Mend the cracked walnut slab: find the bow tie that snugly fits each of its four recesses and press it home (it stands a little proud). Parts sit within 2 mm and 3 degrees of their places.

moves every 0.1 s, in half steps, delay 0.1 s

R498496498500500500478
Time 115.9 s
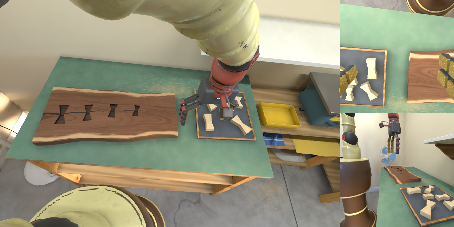C558 R537624323499600499401499490132e480492261

R511506504500506500500
R531522511500514500500
R554538521500522500500
R568548528502530500500
R575554530502534498500
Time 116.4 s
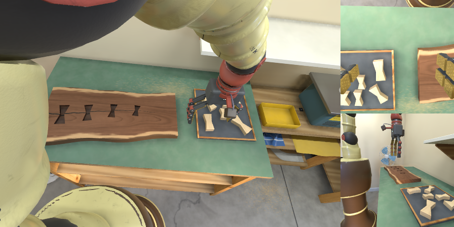C558 R546630326498600499400498503123e486495267

R576554528502534498500
R574552528502532498500
R574552528502532498500
R575552530501534496500
R577554530501534496500
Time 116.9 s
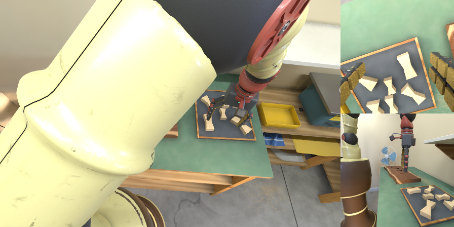C558 R567646335498600499406499534110e505509279

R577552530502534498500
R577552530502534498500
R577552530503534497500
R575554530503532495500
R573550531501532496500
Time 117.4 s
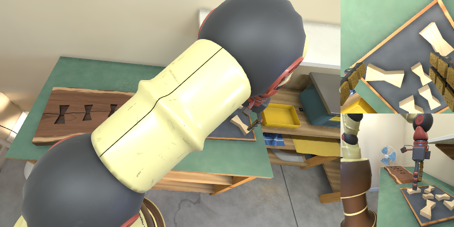C558 R588661344499600500421499562110e521527289

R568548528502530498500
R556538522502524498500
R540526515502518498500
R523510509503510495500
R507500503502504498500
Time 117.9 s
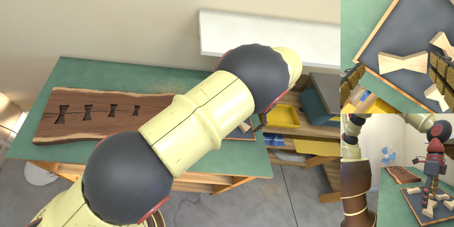C558 R603673351499600499437500578110e532546295

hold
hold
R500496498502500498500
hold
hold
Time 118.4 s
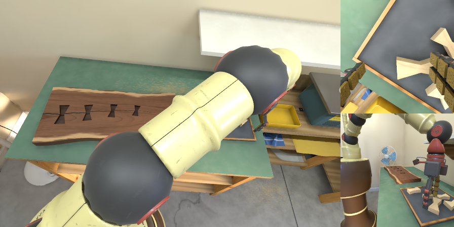C558 R604673351500600500438500579110e533547295

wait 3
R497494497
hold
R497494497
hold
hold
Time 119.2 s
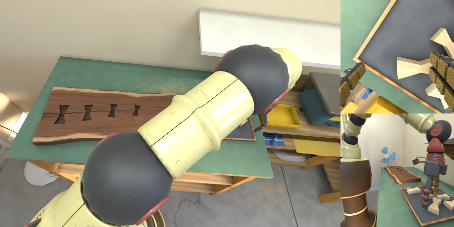C558 R603673351500600500438500579110e533547295

R496494501498510502460
R497494503497520505460
R495494505496526509460
R495494507494532510500
R495492507494534510460
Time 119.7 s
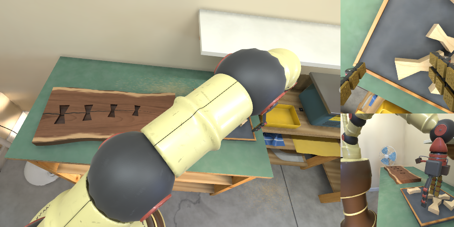C558 R603672352495600498451500587106e534549296

R495494507496534511460
R495492507498534511460
R495494507498534511460
R495492507498534511461
R495494507499536513500
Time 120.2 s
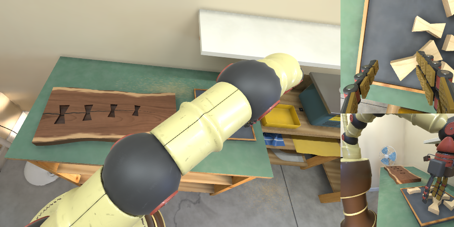C558 R602671355485599497482500598063e537556298

R495494507501536512500
R496494509501534512500
R494494508503534512500
R495494507503534512500
R495492507503534512500
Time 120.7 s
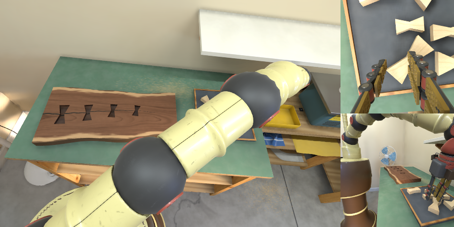C558 R601671358474596504515500599038e541562297

R496492509505534511500
R496494509505534511500
R495494507505536511500
R494494508507536511500
R494492508508534508500
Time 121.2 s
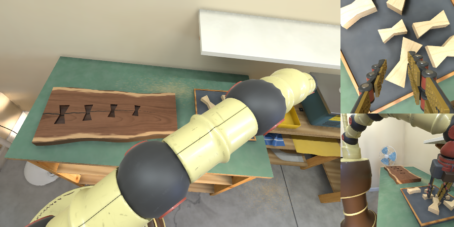C558 R601670361467593516546501589038e543564295

R495492507508534508500
R498490509508534508500
R495494507508534508500
R496494509508530506500
R497494505507522505500
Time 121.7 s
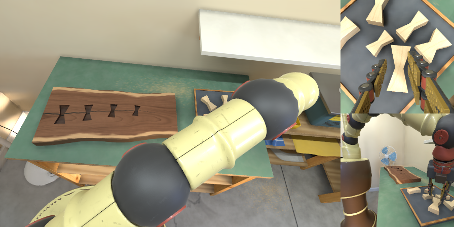C558 R600669364467589533572500570038e544559290

R498494502505516503500
hold
R498494498
hold
hold
R498512498
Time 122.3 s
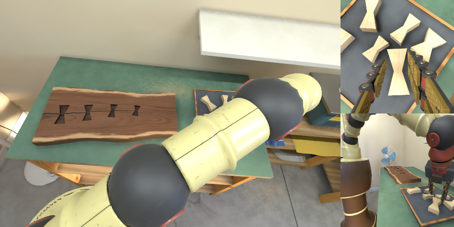C558 R600669365469587538578500563038e543557289

R498528498
R495534497
R498528498
R497526497
R497522497502502500500
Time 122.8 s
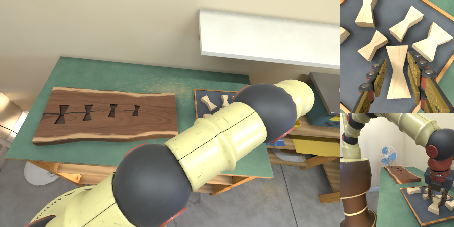C558 R600677365469587538578500563038e544561290

R497512497
hold
R498496498500500500500
R498496498500500500462
hold
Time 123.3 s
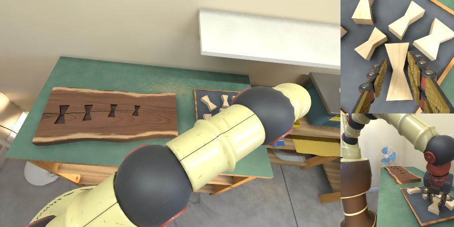C558 R600680365469587539578500562038e545563290

hold
hold
hold
hold
hold
hold
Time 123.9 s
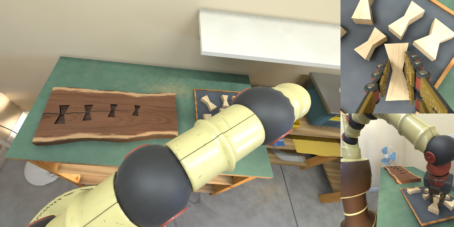C558 R600679365469587539578500562025e545563290

hold
hold
hold
hold
R498470498
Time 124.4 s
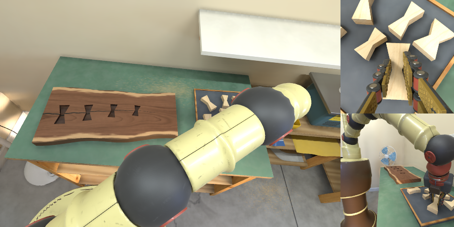C558 R600679365469587539578500562021e545564290

R494442493
R486432464
R471448429
R465468408
R463486402
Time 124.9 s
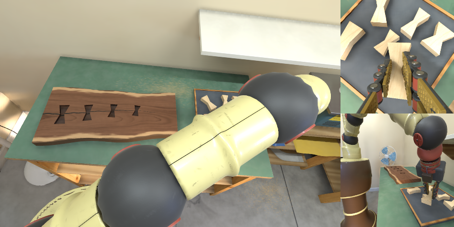C558 R596668355470587540579499562019e542550285

R463498400
R463500400
R461500400
R460500398
R464502404
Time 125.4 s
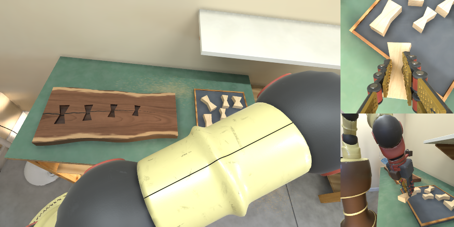C558 R587667328470587540579499562019e538536271

R468506415
R476524442
R486540466
R494548485
R499544496
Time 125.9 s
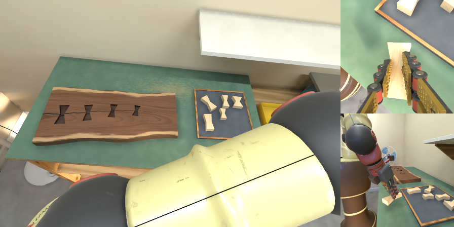C558 R581674312469587539578500562019e537533263

R498532498
R498520498500500498515
R497508497
hold
hold
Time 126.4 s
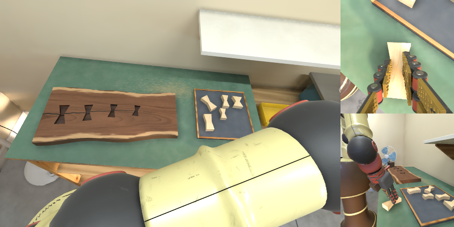C558 R581680312469587539578500562019e540538264

hold
hold
hold
hold
hold
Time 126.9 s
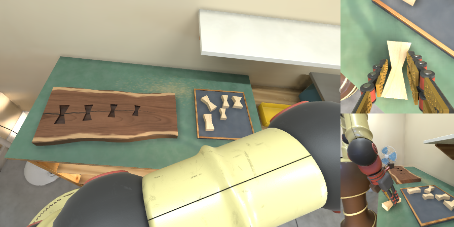C558 R581681312469587539578500562034e540538264

hold
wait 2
R500468498
R498440498500498500500
R497434497498490498500
R497452497495480495500
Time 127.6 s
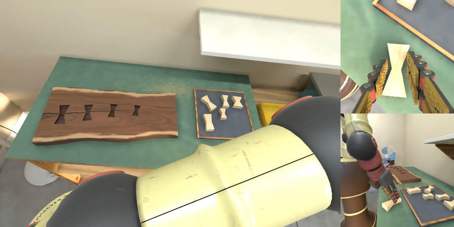C558 R581676312469587539578500562034e538534263

R500474498492472494500
R500492500492466494500
R498500498492464494500
R497500497494466491540
R497498497493466489540
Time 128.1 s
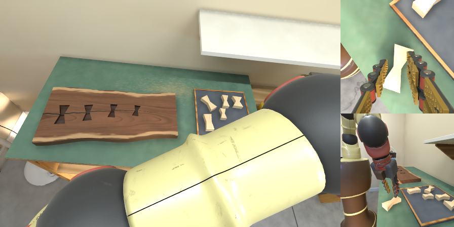C558 R581670312466591525559500581034e536532267

R497498497493466489540
R500500498495464489540
R500502498495464489540
R499502496495466489540
R498500498497466488540
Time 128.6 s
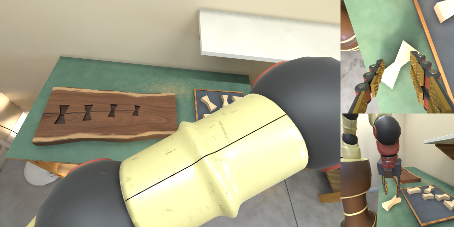C558 R581671312469595510530500595050e534531272

R497500497497466488540
R497500497499466488540
R498500498499464488534
R500500498499466488500
R500502498501466487500
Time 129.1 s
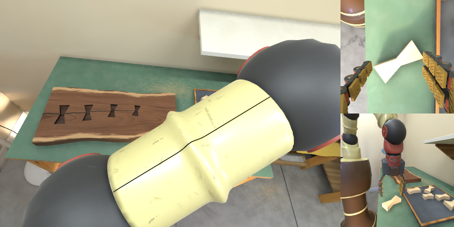C558 R581672311479598499498500600094e530530275

R500502498501466487500
R500500498502466489500
R498502498504466489500
R498502498504466489500
R500500500506466488500
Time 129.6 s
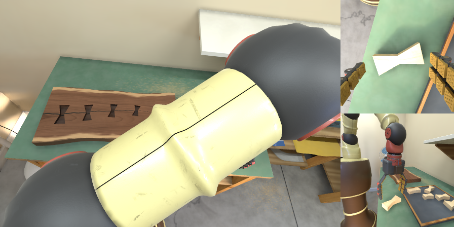C558 R581674311490599496466500594110e526527277

R500500498506468490500
R497500497505474493500
R500498500505478493500
R498498500503482493500
R498498498502490498500
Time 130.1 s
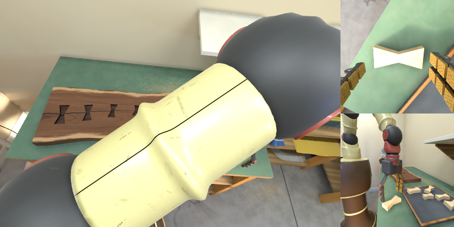C558 R581674312499600499441500581110e523525276

hold
hold
hold
R495506497500510498500
R493518497500518498500
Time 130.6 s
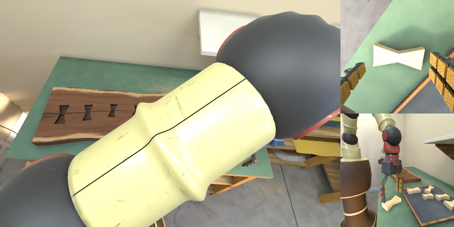C558 R581675312500600500438500578110e523525276

R494524499500518500500
R498524498502514500500
R498526498502508500500
R497524497
R498512498
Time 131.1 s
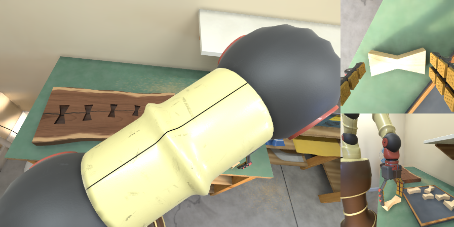C558 R580682312500600500449500586110e525529278

hold
hold
R497496497500500500474
hold
R500498498
hold
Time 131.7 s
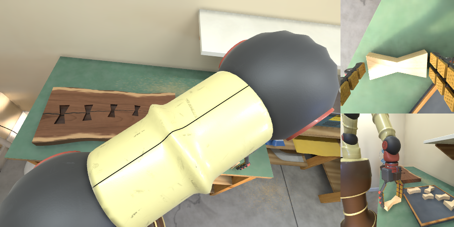C558 R580684312500600500449500586110e526530278

hold
hold
hold
hold
hold
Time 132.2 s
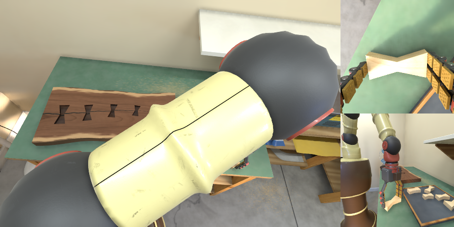C558 R580684312500600500449500586100e526530278

hold
hold
hold
R498466498
R496434499
R480410502500502500500
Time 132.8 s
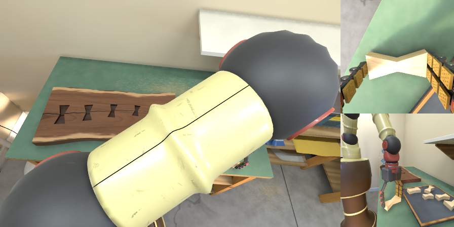C558 R580682312500600500449500586099e525529278

R457410508
R428432516500506500500
R402462522500508502500
R393484524498508502500
R393494526500506502500
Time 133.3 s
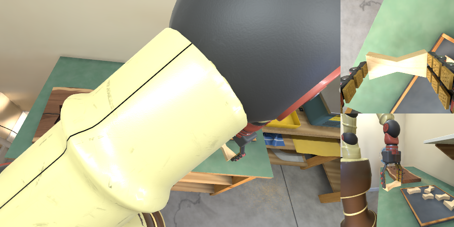C558 R566664315501600500452500588099e510514275

R391500525500506502500
R390500523500508502500
R391498525500508502500
R389500525502508502500
R391500525502508502500
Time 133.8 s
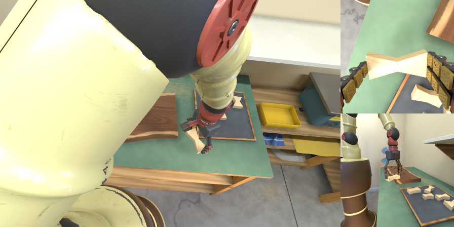C558 R537664322501600499459501591099e495508278

R391500525501508504500
R391500525501508504500
R391500527502508502500
R389500527502508502500
R389498525501508504500
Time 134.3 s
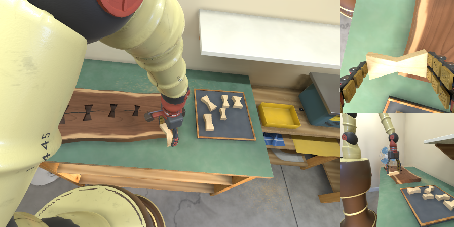C558 R508664329501600500466501594099e481505281

R389500525501508504500
R391500525501506504500
R391500525500506502500
R389500527500508502500
R389500527503508503500
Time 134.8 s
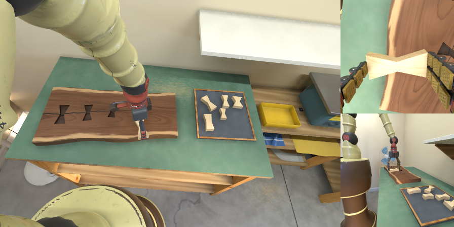C558 R479665336502600499473501596099e466505285

R391500527503508503500
R391500525501508504500
R391500525501508504500
R391500527501508504500
R391498527501508504500
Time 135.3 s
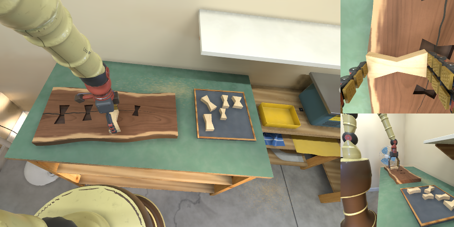C558 R449666343502600500480501598099e452506289

R393500524501508504500
R393500526501508504500
R391500527500508502500
R393498526500508502500
R399498523501506504500
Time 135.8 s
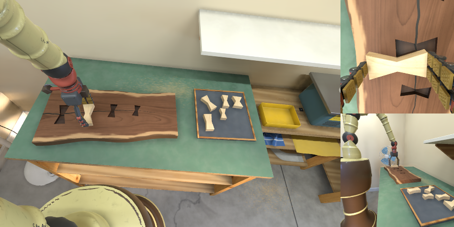C558 R420667350501600500488501599099e437510294

R406498521501506504500
R428498518500506502500
R452498513500504502500
R475498506
hold
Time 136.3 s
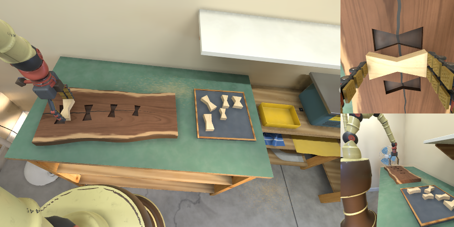C558 R398667355501600499493501600099e425515297

hold
R502496498
hold
hold
hold
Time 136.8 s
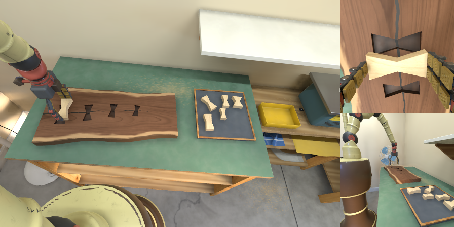C558 R397667356500600500493500600099e425515297

hold
R504496499
R506496499
R506496499
hold
hold
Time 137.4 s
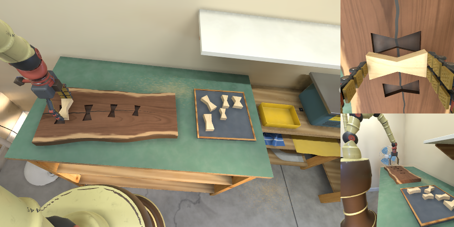C558 R397667356500600500493500600099e425515297

R487504497
R472510496
R472512496500502500500
R479508497
R487506497
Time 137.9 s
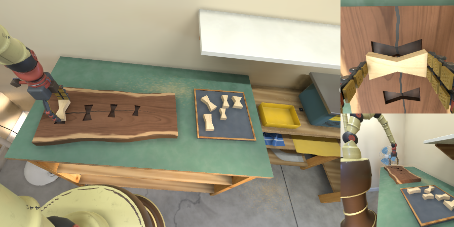C558 R393669355501600499494501600099e422517298

R493508497
R498510498
R498510498
R500508498
R502510498
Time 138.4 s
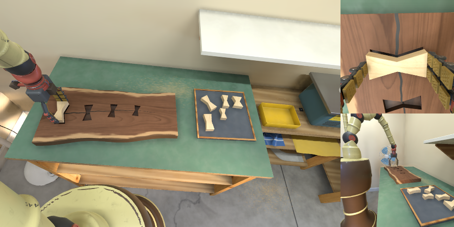C558 R390673355501600499494501600099e420519299

R503510497
R503510497
hold
hold
hold
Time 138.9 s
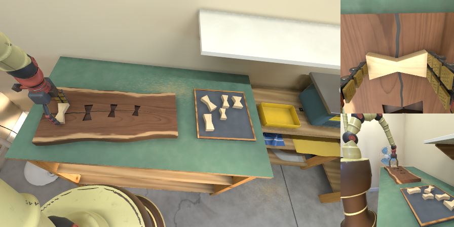C558 R390676355500600500494501600099e419521301

R502502498
R502508498
R502512500
R502510500
R502506498
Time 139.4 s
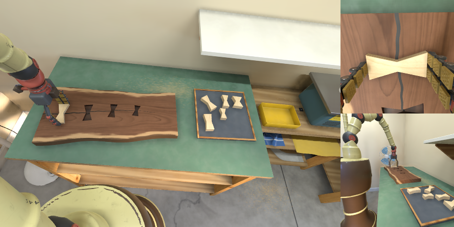C558 R390678355501600499494501600099e419522302

hold
hold
R502502498
R502500498502500502510
R503498497
Re497502513
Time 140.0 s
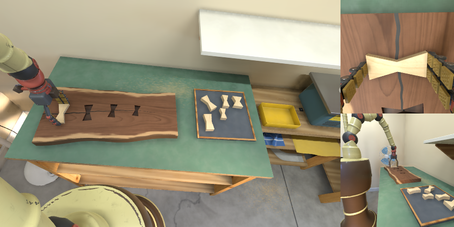C558 R390678355501600500494500600099e419522302

hold
R502498498500500500500
hold
hold
hold
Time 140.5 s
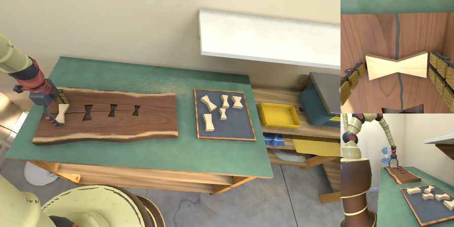C558 R390678355501600500494500600109e418522302

hold
hold
R510468498500496502500
R522442499500492502460
R547438500499480506460
R571458496498468509460
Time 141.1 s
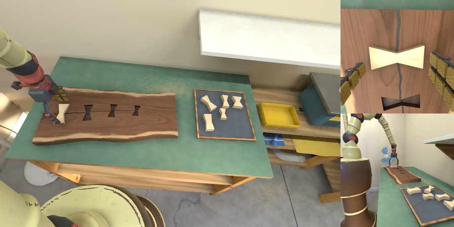C558 R393670355499600500489500599109e421518299

R584478497498464509500
R584490499497464507500
R582496498495462507460
R581498496495462507466
R584498497495462507500
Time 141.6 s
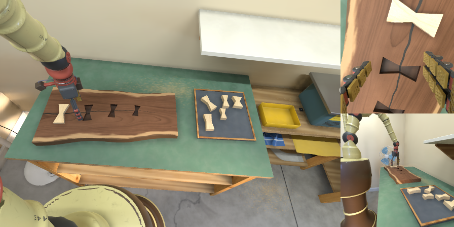C558 R414667355491599495456500590087e436513298

R585498497495462507500
R585500497495464505500
R583500495493464506500
R581500496493462506500
R584500497493462504500
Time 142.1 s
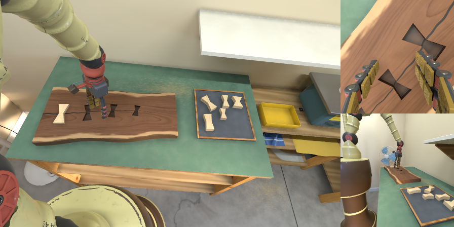C558 R437667355486598486428499569066e449514301

R584500497492462502500
R583500495493462504500
R583500495491464504500
R585500495490464502500
R584500497492462500500
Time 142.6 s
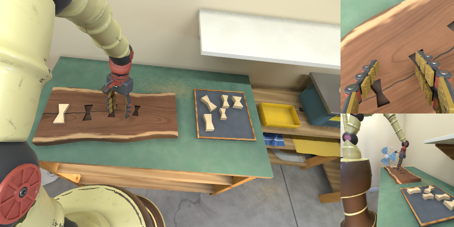C558 R459668354487596474409499541066e461518306

R582498498492462500500
R581498496489462498500
R583500495489462498500
R584500497491462498500
R582498498491462498500
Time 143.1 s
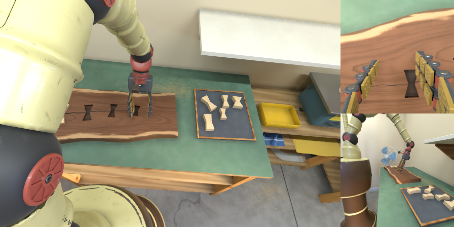C558 R482668354497593463400499506066e470523311

R582498498491462496500
R581500496491462496500
R582500498491462496500
R582498498490462494500
R582498500492462494500
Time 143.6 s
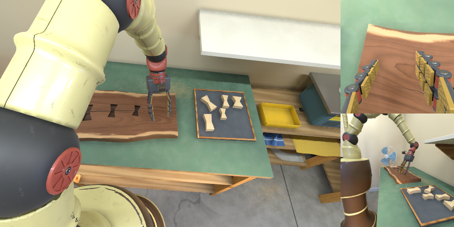C558 R504669353512589457404499471066e477528315

R580498498492462494500
R580498498492462492500
R580498500492462492500
R580498500494462491500
R580498500494462491500
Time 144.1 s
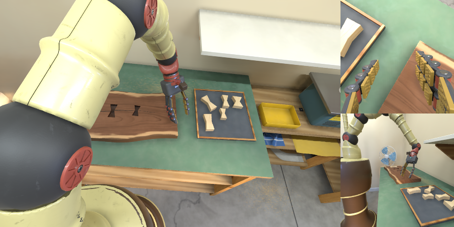C558 R527669354531585457420499440066e482532316

R580498498493462489500
R580498500495460489500
R580498500496460491500
R579498503496462491500
R579498507497462488500
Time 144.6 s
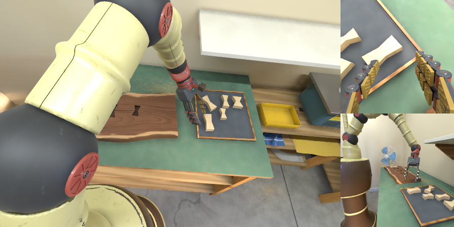C558 R550670354550580467446499416066e488533314

R580498508497462488500
R581496512497462488500
R581496521499460488500
R577496532500462490500
R569496542502466489500
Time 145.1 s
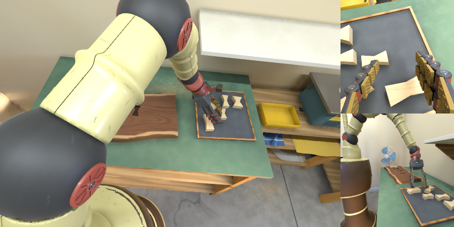C558 R572670357566574484478499402066e495536311

R547496545502476491500
R521496540501488496500
R504494528502494498500
R498494511
hold
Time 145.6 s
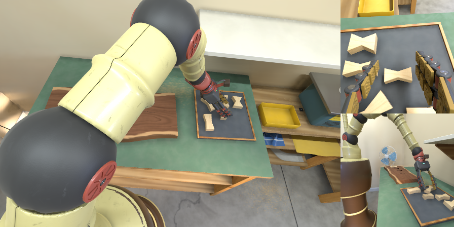C558 R582670367570571494493499400066e500540312

hold
hold
R498498500
R498500500
R498510498
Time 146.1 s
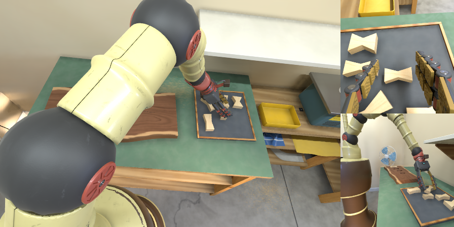C558 R582671367570571495493500400066e500540312

R499520496
R499526496
R500524498
R497524497
R497522497
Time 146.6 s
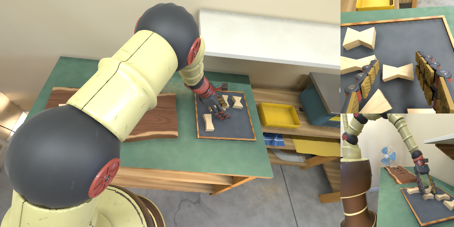C558 R582677367570571495493499400066e501544314

R498510498
hold
hold
R497496497500500500476
hold
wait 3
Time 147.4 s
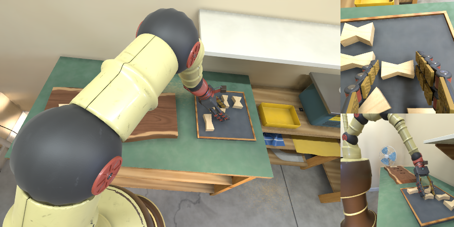C558 R582680367570571495493500400066e501547315

hold
hold
hold
hold
hold
hold
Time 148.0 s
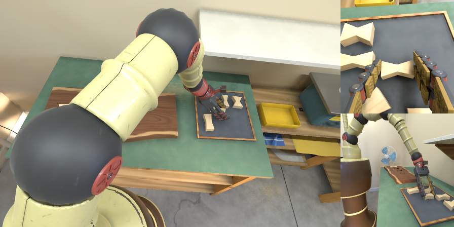C558 R582680367570571495493500400057e501547315

hold
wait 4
R495496497
hold
hold
hold
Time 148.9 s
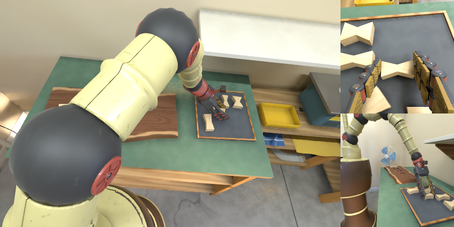C558 R581680367570571495493500400057e501547315

R498468498
R491444498
R462438496
R429456494500502500500
R407472497
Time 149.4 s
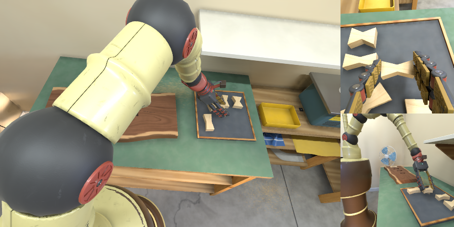C558 R576670366570571495493500400057e498539312

R399486496500502500500
R396494495
R396496495
R396494495
R394494495498502500500
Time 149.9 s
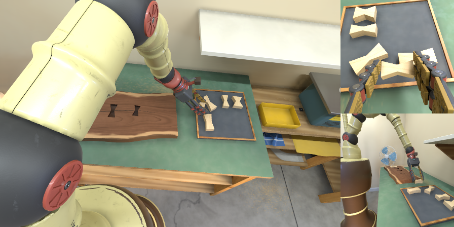C558 R549668366571571495492501400057e483532312

R394494495
R394494495500504502500
R396494495
R396494495
R396494495
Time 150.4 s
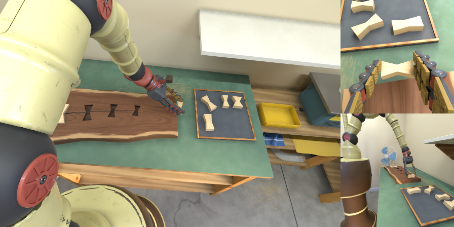C558 R521667364570571494491501400057e467529313

R394494495
R396494495498502500500
R397494497
R403496497
R413494495500502502500
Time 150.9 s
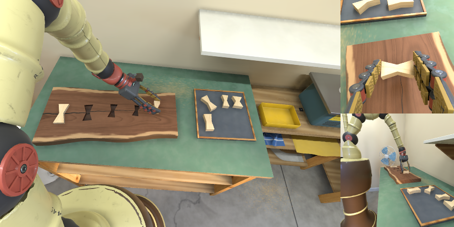C558 R493665364571570493490500400057e450527313

R434496497
R454496498
R477498499
R494498499
hold
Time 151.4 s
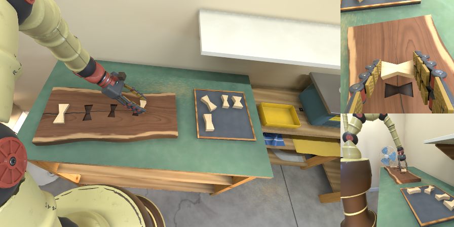C558 R480665363570571492489500401057e441527312

hold
R502496498
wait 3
R504498499
hold
R504498499
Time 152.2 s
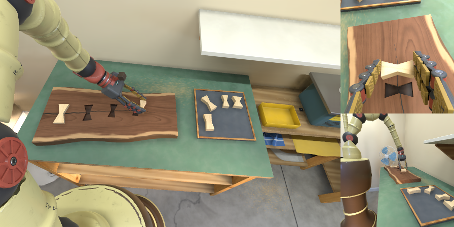C558 R480665363570571492489500401057e441527312

hold
hold
hold
R485502499
R471508500
R469512501
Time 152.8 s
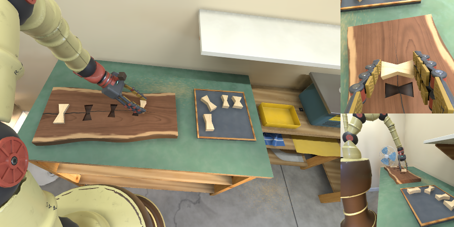C558 R479665363570571493489500401057e441527312

R477512499
R487510499
R494508499
R496508499
R498510498
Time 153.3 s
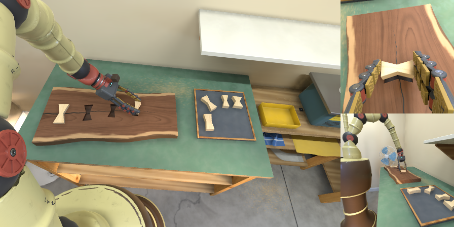C558 R473669364570571492489500401057e437531314

R500512498
R502512498
R502510498
R502510498
hold
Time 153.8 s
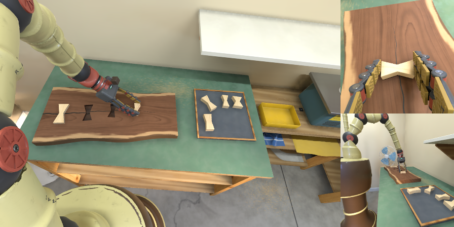C558 R472673364570571492489500401057e436533316

hold
hold
R502498498500500500510
hold
hold
hold
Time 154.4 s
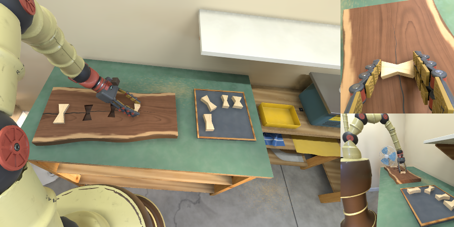C558 R472674364570571492489500401058e436534316

hold
hold
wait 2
R502480500
R505464503
R509468521
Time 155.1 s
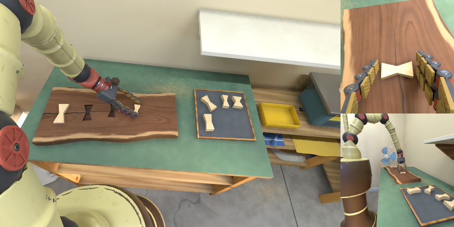C558 R472673364570571492489500401067e436533316

R514484536
R514496542
R512502534
R508508517
R505512505
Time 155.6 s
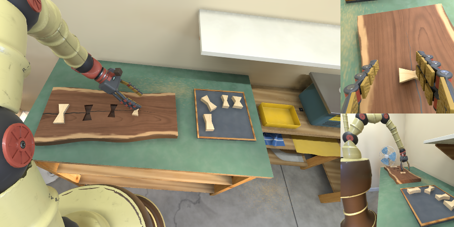C558 R475669373570571492489499401067e438534318

R502514500
R502512500
R500510498
R502510498
hold
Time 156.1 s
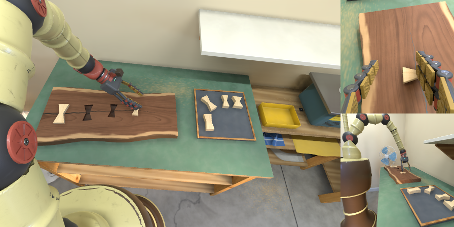C558 R475672374570570492489499401067e438537320

hold
R510480498
R522452499504500499515
R559442505503500497500
R594458505503500495500
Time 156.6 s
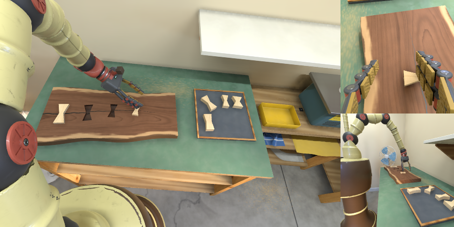C558 R477668374571570492490499401067e440533318

R613478509501500494500
R613492511500500492500
R612500514500500492500
R611502512500498492500
R613500511500498492500
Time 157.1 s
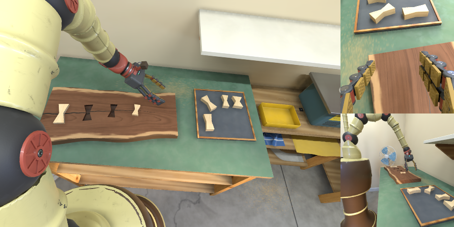C558 R505663377574567492489500401082e454532319

R613502509500498492500
R613502511500500492500
R611502512500500492500
R611502512500498492500
R611502510500498492500
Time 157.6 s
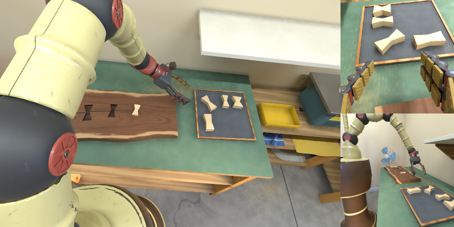C558 R535664381578562492490500401082e470538322

R611500510500498492500
R611500512500498490500
R611502512500498490500
R609504512500498492500
R605506511500498492500
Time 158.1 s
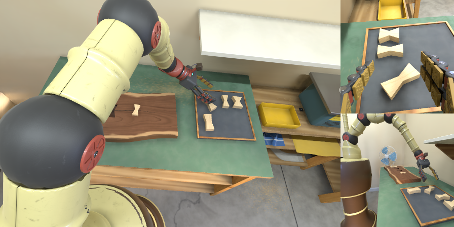C558 R566665385582556492490499400082e486547324

R594512509500498492500
R567520505
R538522504501498496500
R515514501
hold
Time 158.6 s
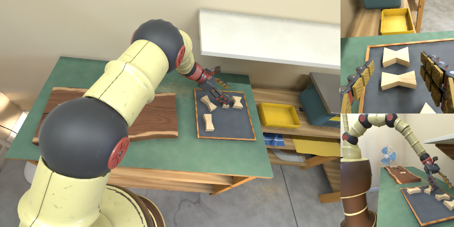C558 R588670387585552492491499400082e497558325

hold
hold
R500498498
hold
hold
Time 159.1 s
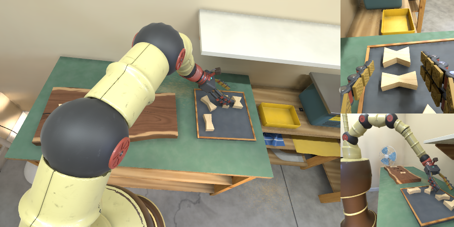C558 R588671387585552493491500400082e498560325

hold
R495494497
R493494497
R495494497
hold
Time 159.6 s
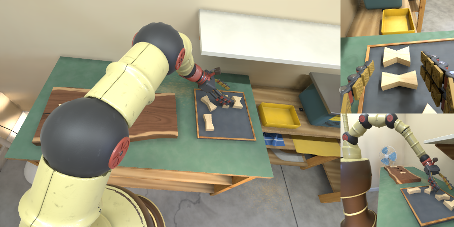C558 R587671387585552493491500400082e497559325

hold
R499508496
R501522496
R501528496
R500524498
R497522497
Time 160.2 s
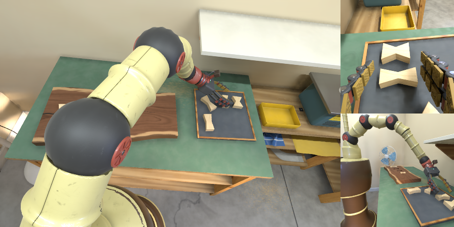C558 R588675387585552492491500400082e498563326

R497520497
R497510497
hold
hold
R500494498500500500474
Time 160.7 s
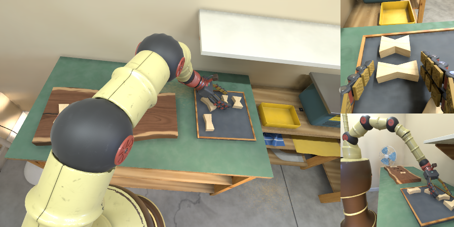C558 R588680387585552492491500400082e498566327

hold
hold
hold
hold
hold
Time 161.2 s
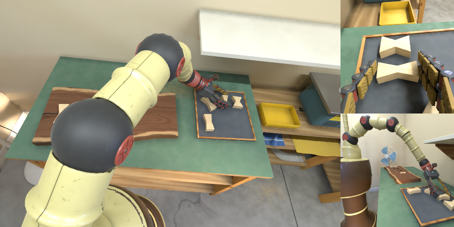C558 R588680387585552492491500400072e498566327

hold
hold
hold
hold
R498468498
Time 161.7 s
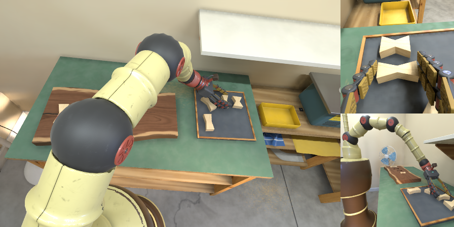C558 R588680387585552492491500400071e498566327

R491440496
R461436490
R425456484
R402476483500500500500
R396490483500500500500
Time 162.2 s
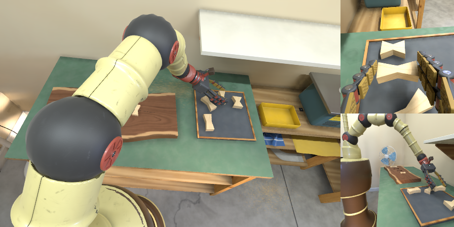C558 R577669385585552493492500400071e493555325

R395496481
R395496479500500500500
R395494479
R393494479498500500500
R393496479498500500500
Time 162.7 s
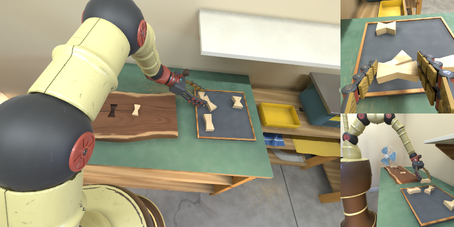C558 R549668380585552495493501400071e478547324

R393496481
R393494481500500500500
R393496481
R395494481500498500500
R395496479
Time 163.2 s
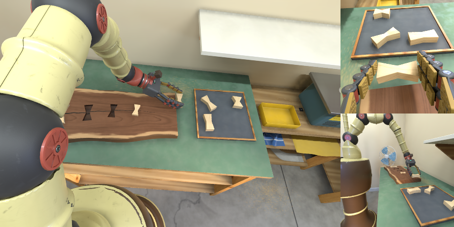C558 R521667375586551496495500400071e461542323

R393496479
R393496481498500502500
R395496481
R395496481500500500500
R395496481500498500500
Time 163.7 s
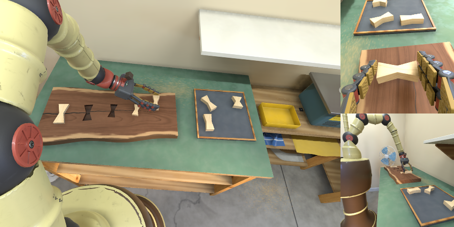C558 R492666370586552497496500400071e443539320

R395496481
R395496481
R397496480
R401496481500500502500
R410496484
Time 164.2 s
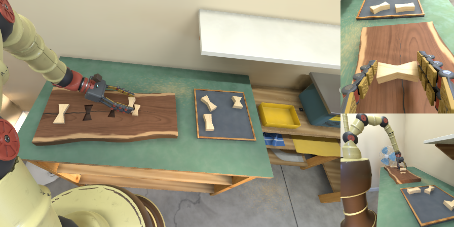C558 R464665365586551498498500400071e425539316

R431498487
R455498490498500500500
R478498495
hold
hold
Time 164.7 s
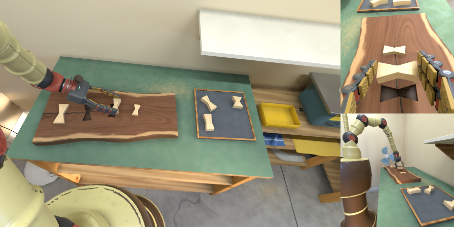C558 R450665363586551498498500400071e416540313

hold
hold
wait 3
R506498499
hold
hold
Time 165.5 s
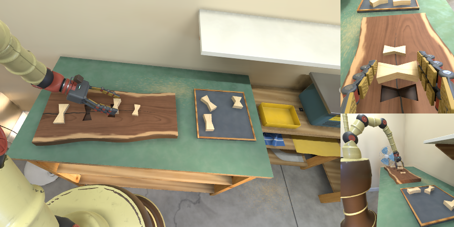C558 R450665363586551498498500400071e416540314

hold
R487504499
R475510498
R475512498
R483510498
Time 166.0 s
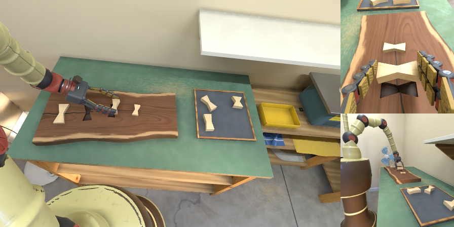C558 R448667363586551498498500400071e414542314

R491508498
R498508498
R500510498
R500510498
R500510500
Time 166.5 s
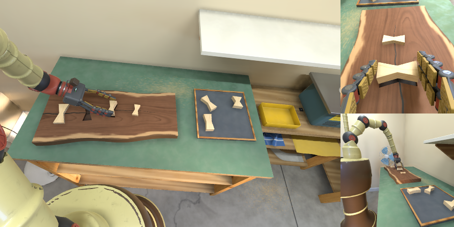C558 R444670362586551498498500400071e412545315

R502510500
R502510498
R502508498
R502504498
hold
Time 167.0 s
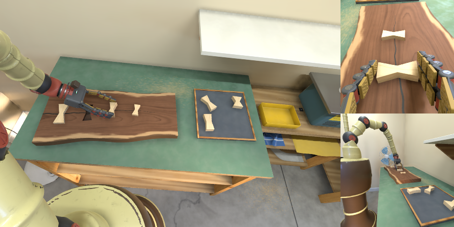C558 R444674363586551498498500400071e411548316

hold
R503498497500500502510
hold
hold
hold
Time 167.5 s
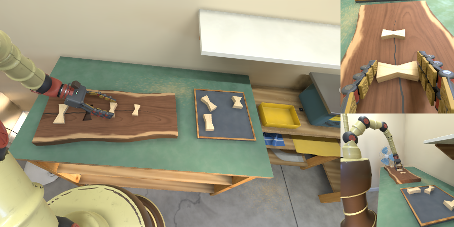C558 R444674363585552498498500400071e411548316

hold
hold
hold
R502496500
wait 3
R502480500
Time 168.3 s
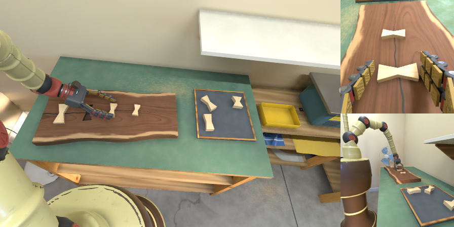C558 R444674363585552498498500400081e411548316

R503464505
R503468524
R505484542
R507496548
R507502539
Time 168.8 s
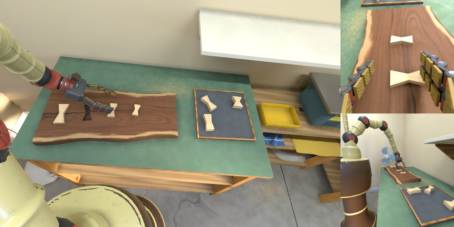C558 R445669369585552498498500400081e413545316

R505506523
R504510507
R502514500
R502516500
hold
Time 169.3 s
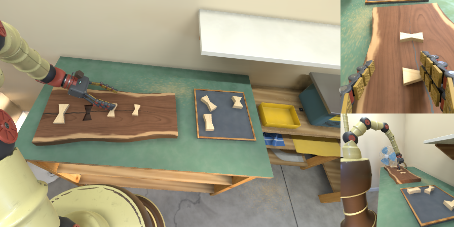C558 R445672374586552498498499400081e413550320

R502510498
hold
R502508498504500501500
R503504497
R508480498
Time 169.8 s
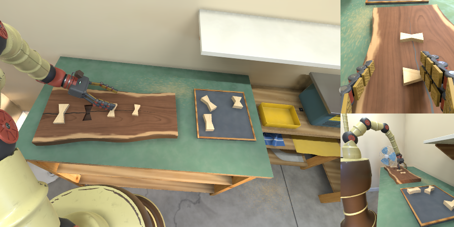C558 R445672374586551497498498400081e413551321

R520454498505498505515
R553444500506492507500
R588456500502488508500
R607478502500488508500
R608494506500486510500
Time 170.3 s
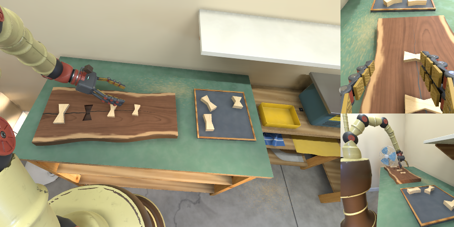C558 R459663375583555504505500400081e421539316

R606502507500486508500
R606502505500486508500
R608502504500486508500
R608502504500484508500
R608504504498484509500
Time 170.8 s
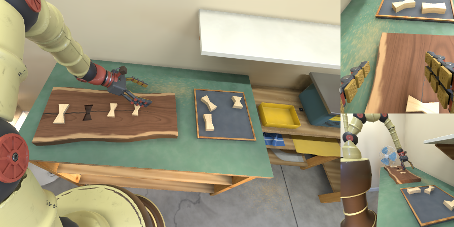C558 R487664377577562514517500402096e441531314

R608504506498484509500
R608504506498486509500
R610504504498486509500
R608502506498486509500
R608502504498484509500
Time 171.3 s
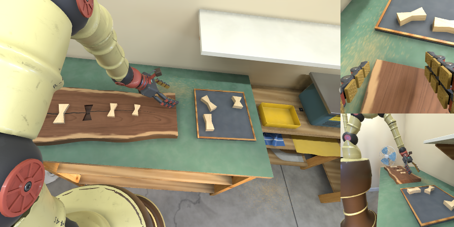C558 R516666379569569522531500405096e461528311

R608502506498484509500
R608502504497486507500
R608502506497486507500
R606502505497486507500
R602500506497486507500
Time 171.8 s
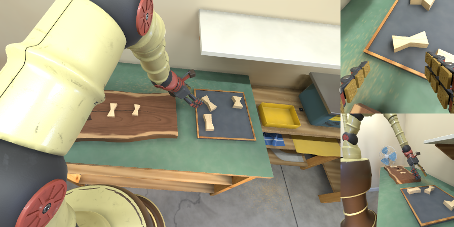C558 R545668381559575528544500410096e481528307

R593500503497486507500
R572498502499490504500
R547498500498494502500
R523496501
R506496501500498500500
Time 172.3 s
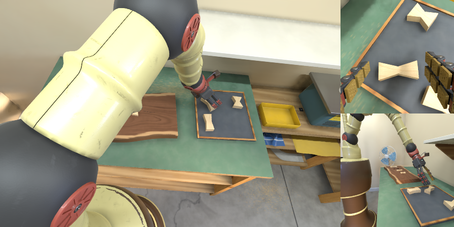C558 R565669382552579532552500414096e496530305

hold
hold
hold
hold
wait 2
R495496497
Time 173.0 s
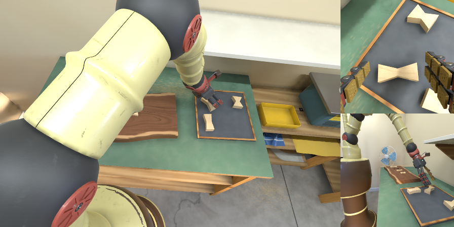C558 R566669382552579532552500415096e497530305

hold
hold
hold
R500514498
R502530500
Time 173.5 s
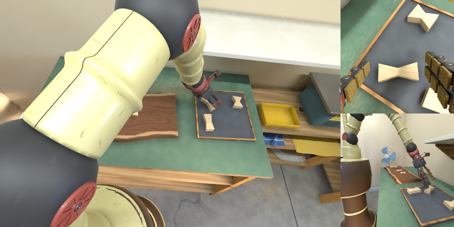C558 R565669382552579532552500415096e497530305

R502538498
R500530500
R497528497
R498522498
R497514497
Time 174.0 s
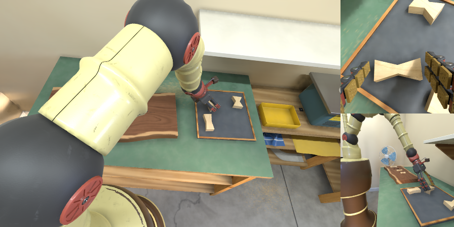C558 R566679382552579532552500415096e498538307

hold
hold
R500494498500502500474
hold
hold
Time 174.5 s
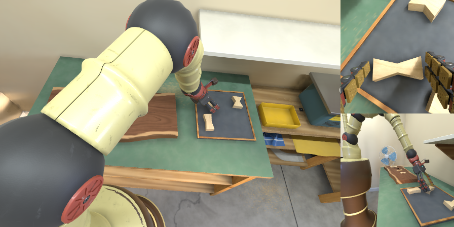C558 R566680382552579531551500414096e499539308

hold
hold
hold
hold
hold
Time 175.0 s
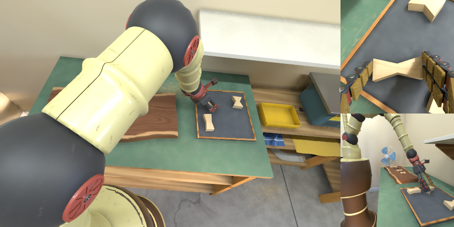C558 R566681382552579531551500414086e499539308

hold
hold
hold
hold
R498468498
R493442495
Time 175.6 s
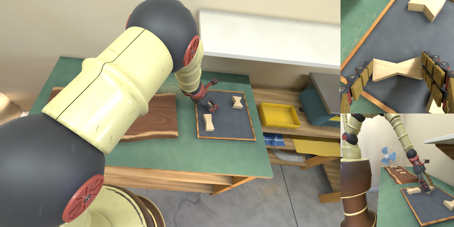C558 R566680382552579531551500414085e499539308

R461438490500502500500
R423458485500506500500
R402476485500508498500
R394488485500508500500
R394496483500510500500
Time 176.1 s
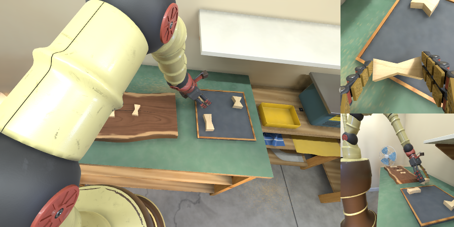C558 R549669380554579530548500412085e489528305

R395498481500510500500
R393496481498508502500
R393496481498508502500
R393494481500510500500
R393496481500510500500
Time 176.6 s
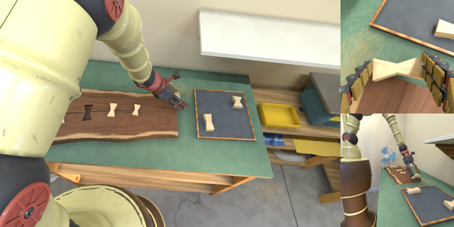C558 R521668375556579525540500408085e472523305

R392496484500508500500
R394496483500508502500
R393496481498508502500
R393494481498510502500
R394496483500510500500
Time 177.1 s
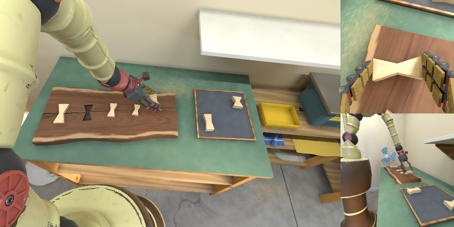C558 R493668370558579520533500406085e455521305

R396496483500508500500
R396496483498508502500
R395496481498510502500
R395496481500510502500
R396496483500508502500
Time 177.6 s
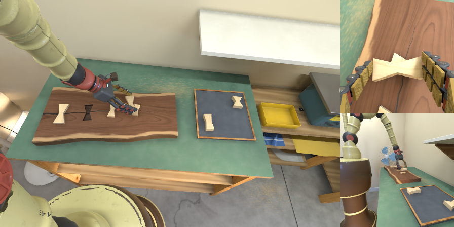C558 R464667366560579515524500403085e438521305

R396496485498508502500
R398496482498510500500
R402496483500508500500
R411496486500508502500
R432496489
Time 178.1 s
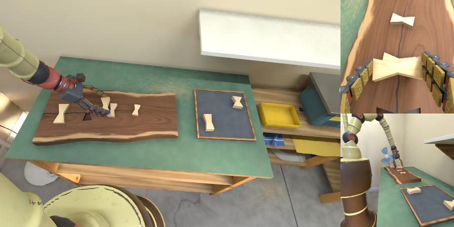C558 R437666361561578511517500401085e422523303

R455496492498504502500
R478498495
R493498497
hold
R502496498
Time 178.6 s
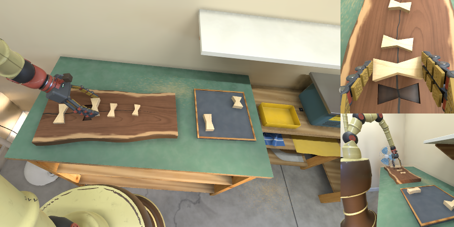C558 R428666360561579509515500401085e416524302

hold
Re491504512
hold
hold
hold
hold
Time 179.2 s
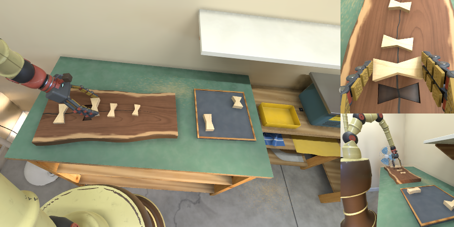C558 R428666360561579509515500401085e416524303

R504496499
R506496499
hold
R503498497
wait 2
R487500497
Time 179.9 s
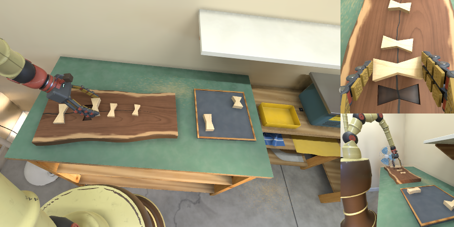C558 R428666360561579509514500401085e416524303

R472504494500502500500
R464506494
R464508494
R474508494
R485506495
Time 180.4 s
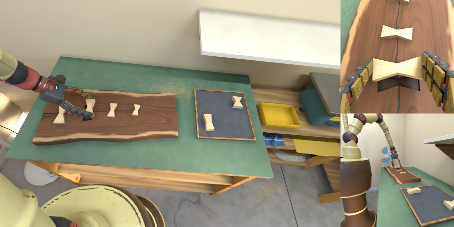C558 R421668359561579508514500401085e411526303

R489506498500502502500
R493506497
R495508497
R500510498
R502510498
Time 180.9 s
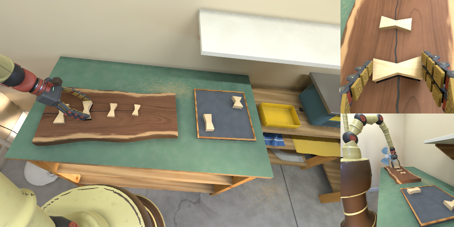C558 R418671359561579508513500401085e409529304

R502510498
R502510498
R502510500
hold
hold
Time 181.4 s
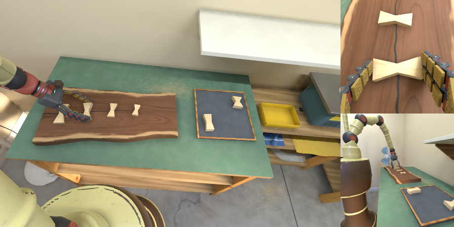C558 R417674359561579508513500401085e408531305

hold
R503496497502500500510
hold
R502498498
hold
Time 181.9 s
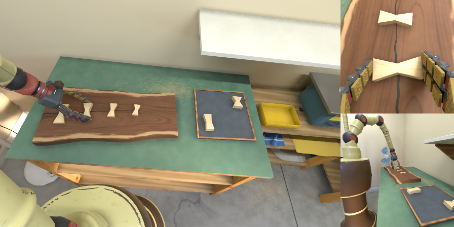C558 R417674359561579508513500401085e408531305

hold
hold
hold
hold
R502478502
R504464509
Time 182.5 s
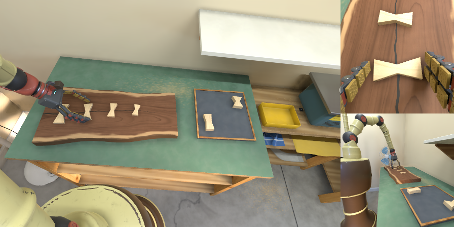C558 R417675359561579508513500401095e408532305

R505470530
R507486548
R506496554
R506502544
R506506527
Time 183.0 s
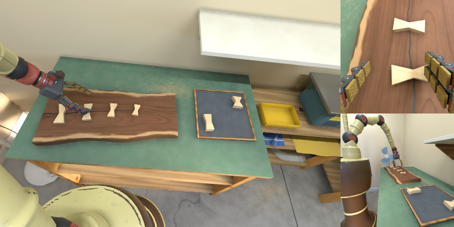C558 R418670368561579508513500401095e410531308

R503510512
R502514502
R502514500
R502510498
hold
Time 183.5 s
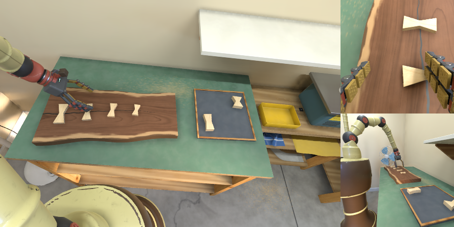C558 R418673372561579507513500401096e410535311

hold
hold
R503480495
R504448489
R510420471
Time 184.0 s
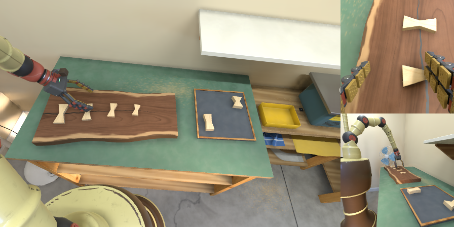C558 R418672372561579507513498401095e410535311

R515410447502500502533
R518416436
R518426436
R516446451
R511464467
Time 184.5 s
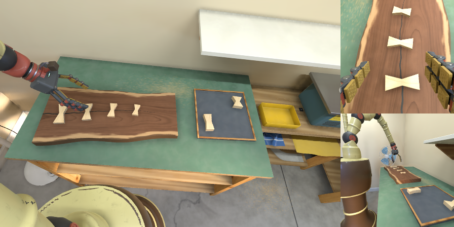C558 R422651360560579509514501401100e416516296

R506482482
hold
hold
hold
hold
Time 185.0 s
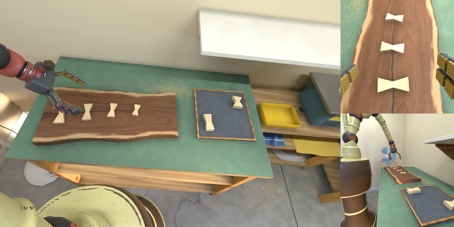C558 R423647355561579508513500401128e418512292

hold
hold
R502496498
hold
hold
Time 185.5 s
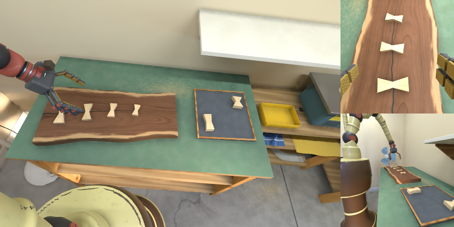C558 R423647355561579508513500401128e418512292

hold
hold
hold
hold
hold
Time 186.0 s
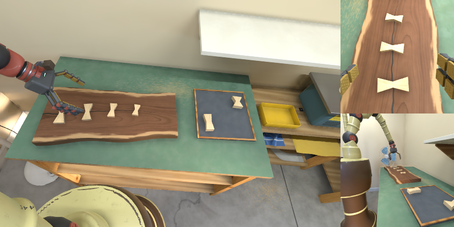C558 R423647355561579508513500401128e418512292

done
